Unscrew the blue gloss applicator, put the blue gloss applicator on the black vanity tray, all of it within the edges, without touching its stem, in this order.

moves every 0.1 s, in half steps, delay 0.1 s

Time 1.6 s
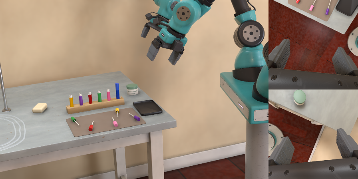C519 R511623780450586490427464558094 L516609645452587513577535554094

hold
L497500502497506500500
L491502504493514500500
L482504509484530502500
L471504515474550502495
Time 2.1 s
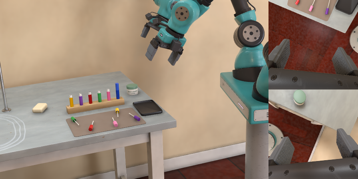C519 R511623780450586490427464558094 L515609646452587513580537546094

L459506521464568502500
L451508527460580503500
L450510530458586504500
L450512533458590504496
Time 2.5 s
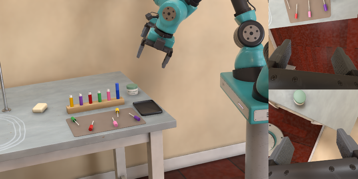C519 R511623780450586490427464558094 L506611651457590513589544488089

L454512535460588503500
L455512537461588502500
L455512539464592502500
L455514539466592501495
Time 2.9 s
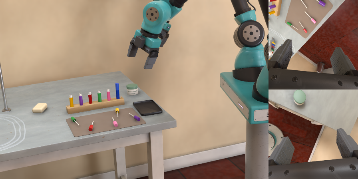C519 R511623780450586490427464558094 L495613659464593511557531424085

L457514543467592503500
L459516546467594503500
L462518546468594501500
L462520549470596500495
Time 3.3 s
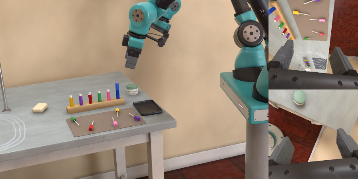C519 R511623780450586490427464558094 L486617668471595510492508401080

L463518548473594501500
L466518551473594501500
L469520551476596501500
L470522553477596500496
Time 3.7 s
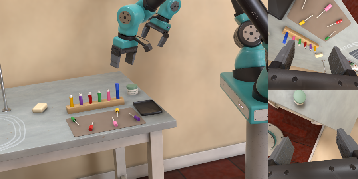C519 R511623780450586490427464558094 L479620677477597509435491424075

L473522553479596499500
L474522555480596497500
L477524555482596499500
L478524557483596498495
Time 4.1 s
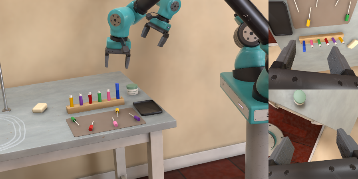C519 R511623780450586490427464558094 L472626691485599507401485498071

L479524559485596496500
L482526559485598496500
L485526559488598497500
L486526561489598496496
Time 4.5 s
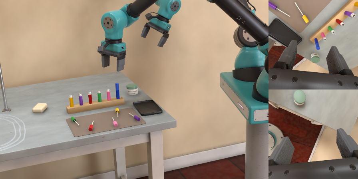C519 R511623780450586490427464558094 L468631704491600504426491566066

L487526560491596494500
L492528559492594493500
L493526550495582494500
L495520544496570495500
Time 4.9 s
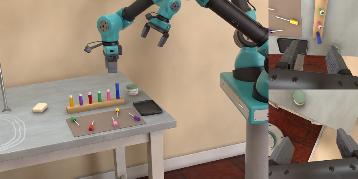C519 R511623780450586490427464558094 L466637716497600501487498599062

L497514530498550497500
L500508520499530498497
L500506510499516498497
hold
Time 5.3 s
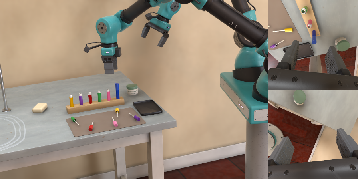C519 R511623780450586490427464558094 L465640722500600500520500598059

hold
L500500500
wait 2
L507506500500500500497
L517516500500500500479
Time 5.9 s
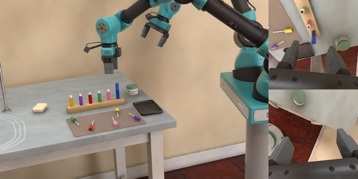C519 R511623780450586490427464558094 L465640723500600500521500598059

L523534500
L520550500500500500477
L514556499
L507552500500500500492
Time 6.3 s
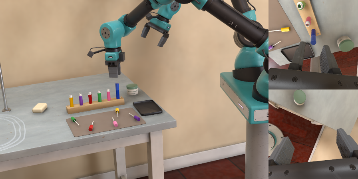C519 R511623780450586490427464558094 L469647723500600499521501598030

L506548501
L503542500
L500530500
L500520500
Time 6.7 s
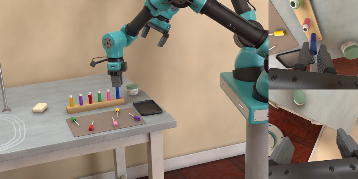C519 R511623780450586490427464558094 L470657723500600499521501598022

L500510500
hold
hold
L500498500502500499489
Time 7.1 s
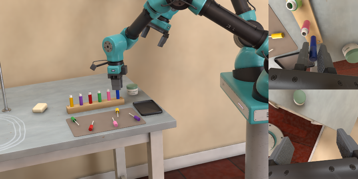C519 R511623780450586490427464558094 L470660723500600499521501598022

hold
L500500500500500500500
hold
hold
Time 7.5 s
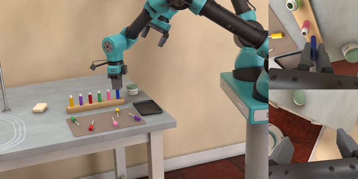C519 R511623780450586490427464558094 L470660723500600500521500598015

L500500500500500500495
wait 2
L500500500498478501500
L500500500498450501500
L500500500500424500500
L500500500500404500500
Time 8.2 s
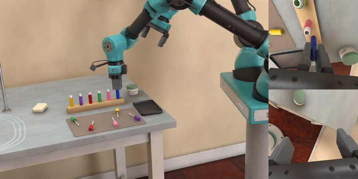C519 R511623780450586490427464558094 L470660723500600500504500600015

L500500500498396501500
L502500499498396501500
L502500499498396501500
L502500499497396500500
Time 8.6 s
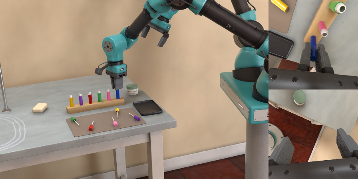C519 R511623780450586490427464558094 L470660723500600501435499576015

L502500499499394498500
L502500499499394498500
L503500498497396500500
L503500498497394500500
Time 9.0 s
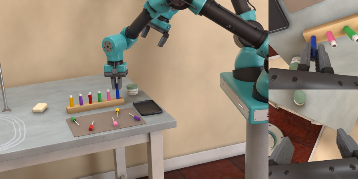C519 R511623780450586490427464558094 L470660723500600501400500508015

L503500498499396498500
L503500498499396498500
L503500498499394498500
L503500498499396498500
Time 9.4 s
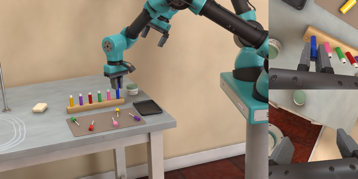C519 R511623780450586490427464558094 L470660723500600500425500434015

L503500498499396498500
L504500499499394498500
L504500499497396500500
L504500499499396498500
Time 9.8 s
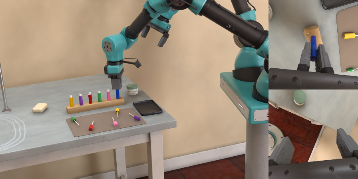C519 R511623780450586490427464558094 L470660723500600501494501400015

L504500499499396498500
L504500499499394498500
L504500499500400500500
L503500500499418498500
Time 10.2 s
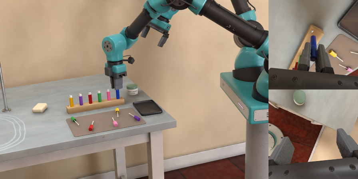C519 R511623780450586490427464558094 L470660723500600500567500426015

L503500500499438498510
L503500500500466500509
hold
L501500502500498500500
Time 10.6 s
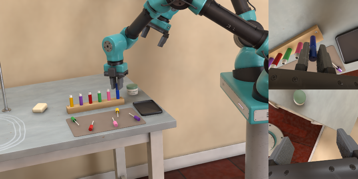C519 R511623780450586490427464558094 L470660723500600500593500464023

hold
hold
hold
L500500500500518500500
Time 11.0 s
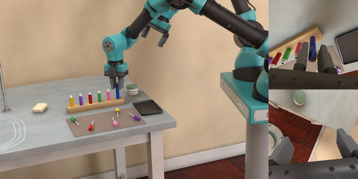C519 R511623780450586490427464558094 L470660723500600500594500465024

L500500500500540500500
L499500498500568500500
L499500498500590500500
L500500500499602498500
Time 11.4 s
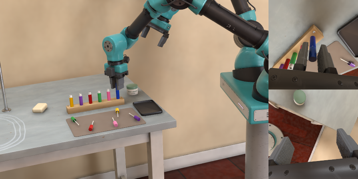C519 R511623780450586490427464558094 L470660723500600500574500432024

L500500500499604498500
L500500500502604499500
L500500500502604499500
L500500500500600500500
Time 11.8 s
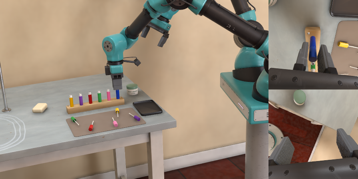C519 R511623780450586490427464558094 L470660723500600500506500400024

L500500500500604500500
L500500500502602499500
L498500501502604499500
L498500501500602500500
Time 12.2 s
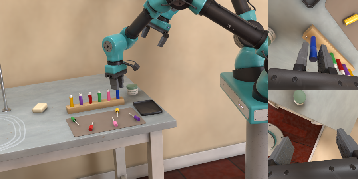C519 R511623780450586490427464558094 L470660723500600500434500425024

L500500500500604500500
L500500500500604500500
L500500500500602500500
L500500500500602500500
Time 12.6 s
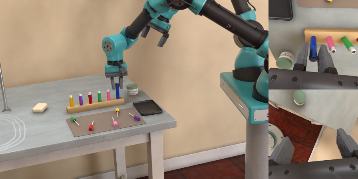C519 R511623780450586490427464558094 L470660723500600500400500493024

L500500500500602500500
L500500500500602500500
L500500500502602499500
L500500500502602499500
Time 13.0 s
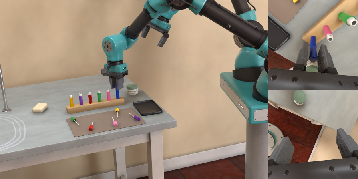C519 R511623780450586490427464558094 L470660723500600500424500565024

L500500500500602500500
L500500500500604500500
L500500500500604500500
L500500500500600500500
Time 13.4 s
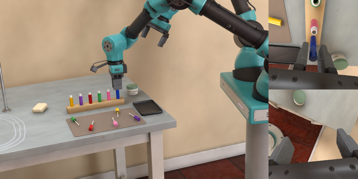C519 R511623780450586490427464558094 L470660723500600500491500600024

L500500500500578500500
L500500500502554499500
L500500500502530499500
hold
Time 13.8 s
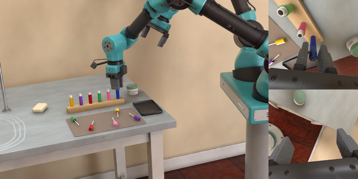C519 R511623780450586490427464558094 L470660723500600500542500591024

hold
L500500500500500500487
hold
hold
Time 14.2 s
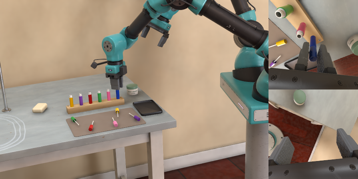C519 R511623780450586490427464558094 L470660723500600500544500590016

hold
L500500500500496500500
L500500500498482501495
L500500500498464501500
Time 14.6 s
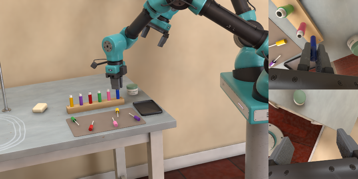C519 R511623780450586490427464558094 L470660723500600500542500591015

L500500500500436500500
L500500500500412500500
L500500500498400501500
L500500500498396501500
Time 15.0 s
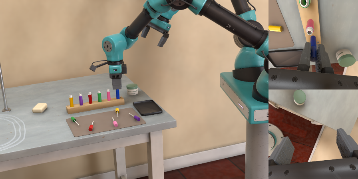C519 R511623780450586490427464558094 L470660723500600500489500599015

L500500500500400500500
L500500500499398498500
L500500500497396500500
L500500500498398501500
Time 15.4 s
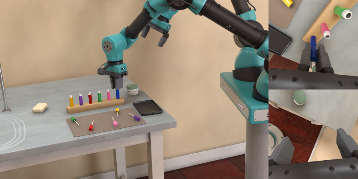C519 R511623780450586490427464558094 L470660723500600500423500564015

L500500500498398501500
L500500500499396498500
L500500500499396498500
L502500499498398501500
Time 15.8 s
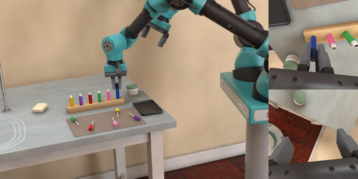C519 R511623780450586490427464558094 L470660723500600500400500491015

L502500499498400501500
L502500499499398498500
L500500500499396498500
L500500500500396500500
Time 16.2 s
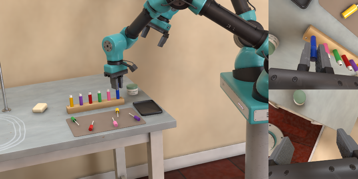C519 R511623780450586490427464558094 L470660723500600500435500424015

L502500499500398500500
L502500499499398498500
L502500499499398498500
L500500500497396500500
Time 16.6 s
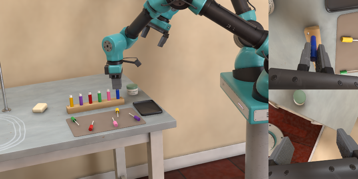C519 R511623780450586490427464558094 L470659723500600500496500400015

L502500499497396500500
L502500499500396500500
L500500500500398500500
L500500500497420500500
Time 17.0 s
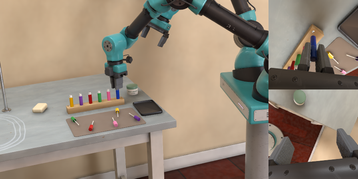C519 R511623780450586490427464558094 L470659723500600500568500427015

L500500500498442501510
L500500500500468500509
hold
hold
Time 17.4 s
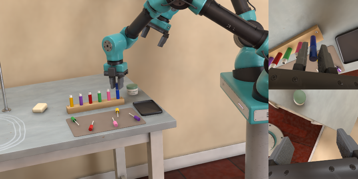C519 R511623780450586490427464558094 L470659723500600500594500465024

hold
hold
L500500500500518500500
L500500500500540500500
L500500500500568500500
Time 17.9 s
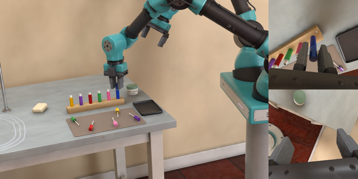C519 R511623780450586490427464558094 L470659723500600500590500456024

L500500500500592500500
L500500500502602499500
L500500500502602499500
L500500500500602500500
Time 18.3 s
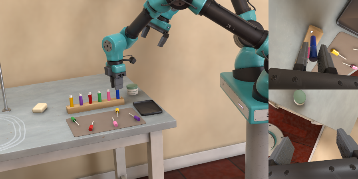C519 R511623780450586490427464558094 L470659723500600500543500409024

L500500500500602500500
L500500500500602500500
L500500500500604500500
L500500500502604499500
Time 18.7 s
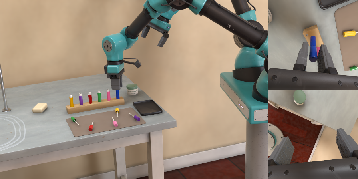C519 R511623780450586490427464558094 L470659723500600500467500405024

L500500500500602497500
L500502500500602500500
L500500500500604500500
L502500499500602500500
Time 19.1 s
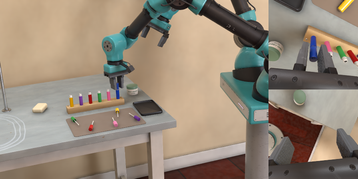C519 R511623780450586490427464558094 L470660723500600500411500455024

L500500500500604500500
L500500500502602499500
L500500500502604499500
L500500500500604500500
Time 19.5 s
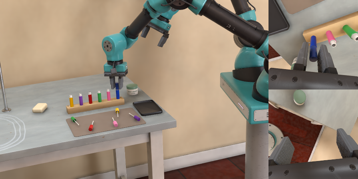C519 R511623780450586490427464558094 L470660723500600500402500521024

L500500500500602500500
L500500500500604500500
L500500500500602500500
L500500500502602499500
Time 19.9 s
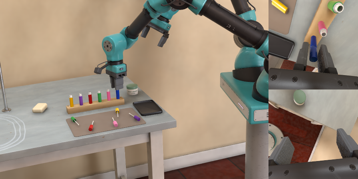C519 R511623780450586490427464558094 L470660723500600500454500589024

L500500500502602499500
L500500500500600500500
L500500500500582500500
L500500500500554500500
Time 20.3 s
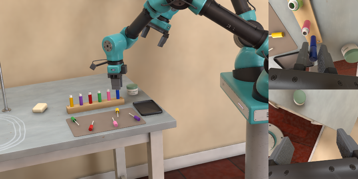C519 R511623780450586490427464558094 L470660723500600500526500596024

L500500500500528500500
L500500500500510500500
hold
L500500500500500500487
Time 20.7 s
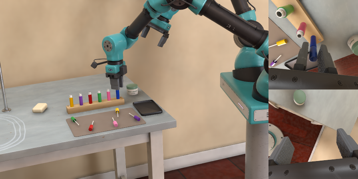C519 R511623780450586490427464558094 L470660723500600500544500590024

hold
hold
hold
L500500500500496500500
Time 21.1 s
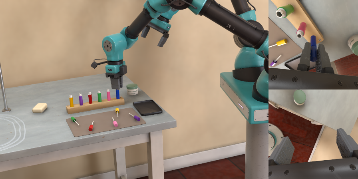C519 R511623780450586490427464558094 L470660723500600500544500590015

L500500500500474500495
L500500500500448500500
L500500500500424500500
L500500500500406500500
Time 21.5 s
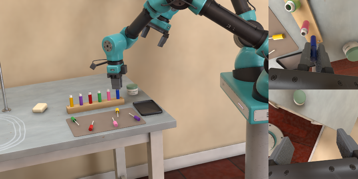C519 R511623780450586490427464558094 L470660723500600500518500598015

L500500500498398501500
L500500500498396501500
L500500500500394500500
L500500500498394501500
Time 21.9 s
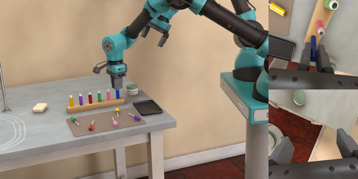C519 R511623780450586490427464558094 L470659723500600500453500588015

L500500500497396500500
L500500500500396500500
L500500500498396501500
L502500499497394500500
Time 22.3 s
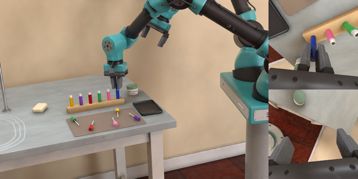C519 R511623780450586490427464558094 L470659723500600500402500520015

L502500499499394498500
L502498499500396500500
L502498499498394501500
L502498499499396498500
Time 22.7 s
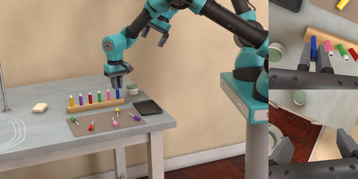C519 R511623780450586490427464558094 L470659723499600500417500444015

L502496499499396498500
L502496499497394500500
L502496499500400500500
L502496499500414500500
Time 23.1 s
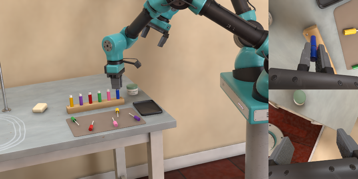C519 R511623780450586490427464558094 L470659723500600500482500402015

L500498500500434500500
L500500500499462498500
hold
hold
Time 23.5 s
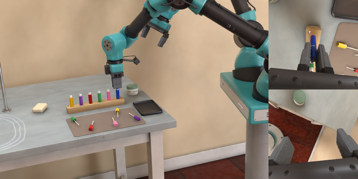C519 R511623780450586490427464558094 L470659723500600500522500402015

hold
L500502500
L500504500500500500514
hold
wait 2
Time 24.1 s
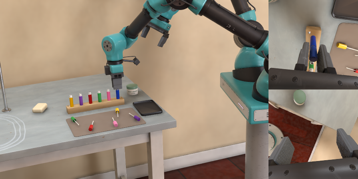C519 R511623780450586490427464558094 L470659723500600500522500402025

L500500500500500503500
L502500499499500508500
L502500499496500515500
L503502500494498525500
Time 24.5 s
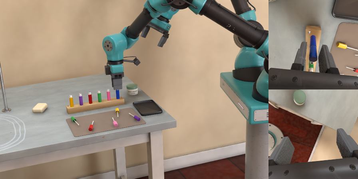C519 R511623780450586490427464558094 L470659723498600499522500402029

L503502500491498532500
L504500502493500533500
L504500502493500530500
L504500502495498529500
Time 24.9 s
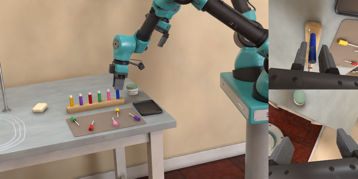C519 R511623780450586490427464558094 L471660723477597493523499403029

L504502502495498529500
L503500500495500529500
L503500500494500532500
L503500500494500535500
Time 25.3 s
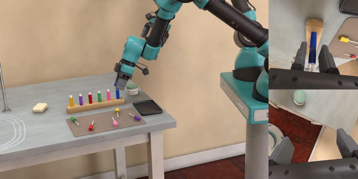C519 R511623780450586490427464558094 L471660723457589488524499403029

L503500500495500529500
L501500502497500520500
L501500502498500511500
L500500500
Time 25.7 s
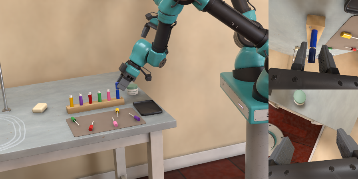C519 R511623780450586490427464558094 L472660723439578484525500403029

hold
hold
L500500500500500500494
hold
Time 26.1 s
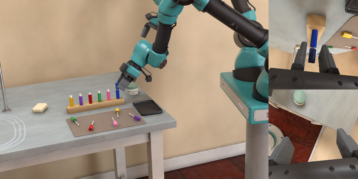C519 R511623780450586490427464558094 L472660723438577484525500403029

hold
hold
L497500500500500500488
hold
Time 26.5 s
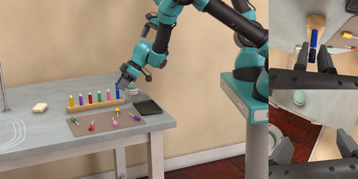C519 R511623780450586490427464558094 L472660723438577484525500403018

L500500500
hold
L500500500500500500496
L500500500500500500505
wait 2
L500494500
L500486500
L500472500
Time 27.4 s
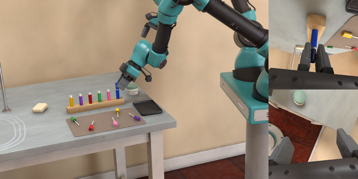C519 R511623780450586490427464558094 L472660723438577484525500403014

L500460500
L500452500
L500448500
L500450500
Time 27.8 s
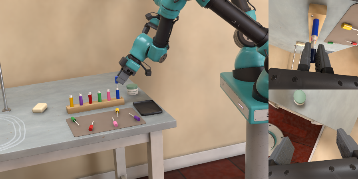C519 R511623780450586490427464558094 L472653723438577484524500403014

L500452500500498500500
L502462499503496498500
L505470496506494495500
L509480496514488492500
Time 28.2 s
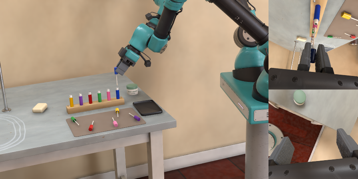C519 R511623780450586490427464558094 L472641723439577484526501403014

L515484494523480487500
L523492487531474481500
L530496483537468477500
L533500480543464475500
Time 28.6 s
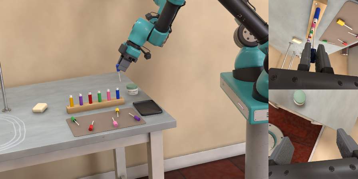C519 R511623780450586490427464558094 L476638721448585490539514409014

L534502479545462473500
L533504477542464473500
L530504480539466475500
L529508478536468478500
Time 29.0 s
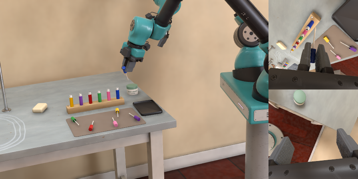C519 R511623780450586490427464558094 L483638717466594508566530431014

L527510477534470479500
L527510477536470478500
L529512478536470478500
L529516478536468478500
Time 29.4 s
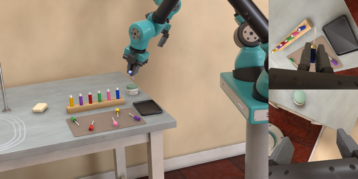C519 R511623780450586490427464558094 L489640712476593528584534458014

L529520475537468477500
L529526473541468474500
L529530473542466473500
L531540471544464472500
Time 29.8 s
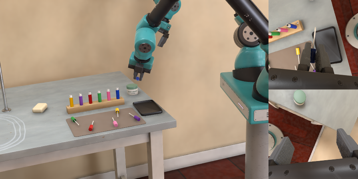C519 R511623780450586490427464558094 L495644707482585549596527489014

L531552469545464473500
L527564472542468476500
L523574477534474482500
L516572485522484489500
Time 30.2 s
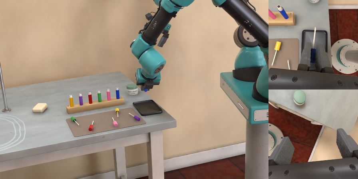C519 R511623780450586490427464558094 L501655701481570569598508519014

L510562490
L506544495502498496500
L503528498
L501512502500500500500
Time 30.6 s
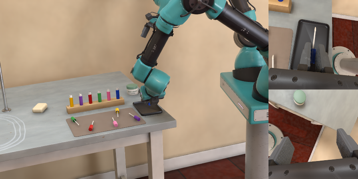C519 R511623780450586490427464558094 L503668698479564574596500527014

hold
hold
hold
L500504500
L499508498
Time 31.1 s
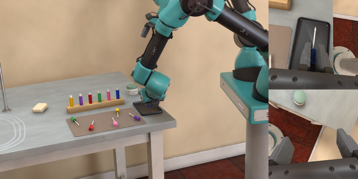C519 R511623780450586490427464558094 L503669698479564574596500527014

L499512498
L500512500
L500510500
L499506498
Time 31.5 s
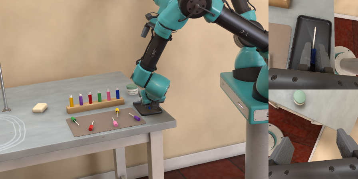C519 R511623780450586490427464558094 L503672698479564574596500527014

L499506498
L500506500
L500506500
L500504500
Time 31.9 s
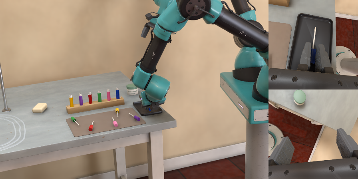C519 R511623780450586490427464558094 L503673698479564574596500527014

L500504500
L500504500
L500506500
L500500500
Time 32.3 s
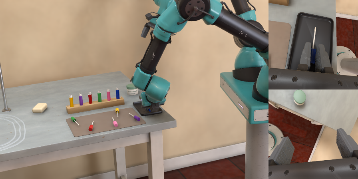C519 R511623780450586490427464558094 L503674698479564574596500527014

hold
hold
hold
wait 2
L498500501500500500512
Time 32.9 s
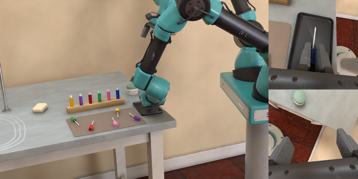C519 R511623780450586490427464558094 L503674698479564574596500527014

hold
hold
hold
L502496499
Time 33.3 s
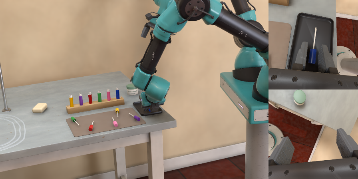C519 R511623780450586490427464558094 L503674698479564574596500527026

L502486499
L500468497500500500506
L501448492
L505434484500500500521
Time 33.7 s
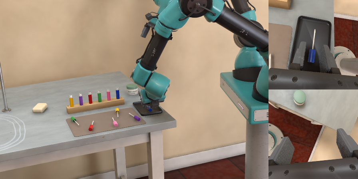C519 R511623780450586490427464558094 L503669698479564574596500527032

L508428474
L509428468500500500524
L509432466
L507448470500500500507
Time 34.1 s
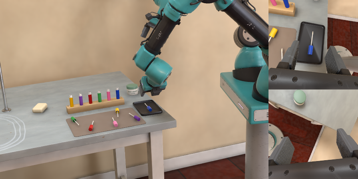C519 R511623780450586490427464558094 L505653692479564574596500527063

L506464478
L505480486
hold
hold
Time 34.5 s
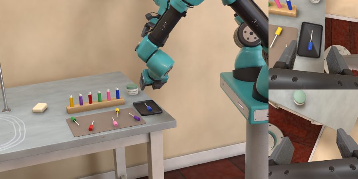C519 R511623780450586490427464558094 L506646687479564574596500528066

hold
hold
hold
hold
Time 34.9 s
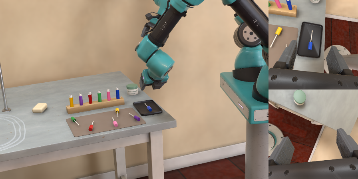C519 R511623780450586490427464558094 L506646687479564574596500527066

hold
hold
hold
hold
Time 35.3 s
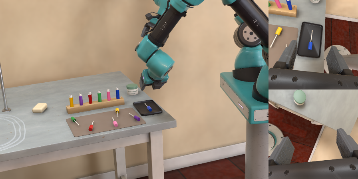C519 R511623780450586490427464558094 L506646687479564574596500527066

done
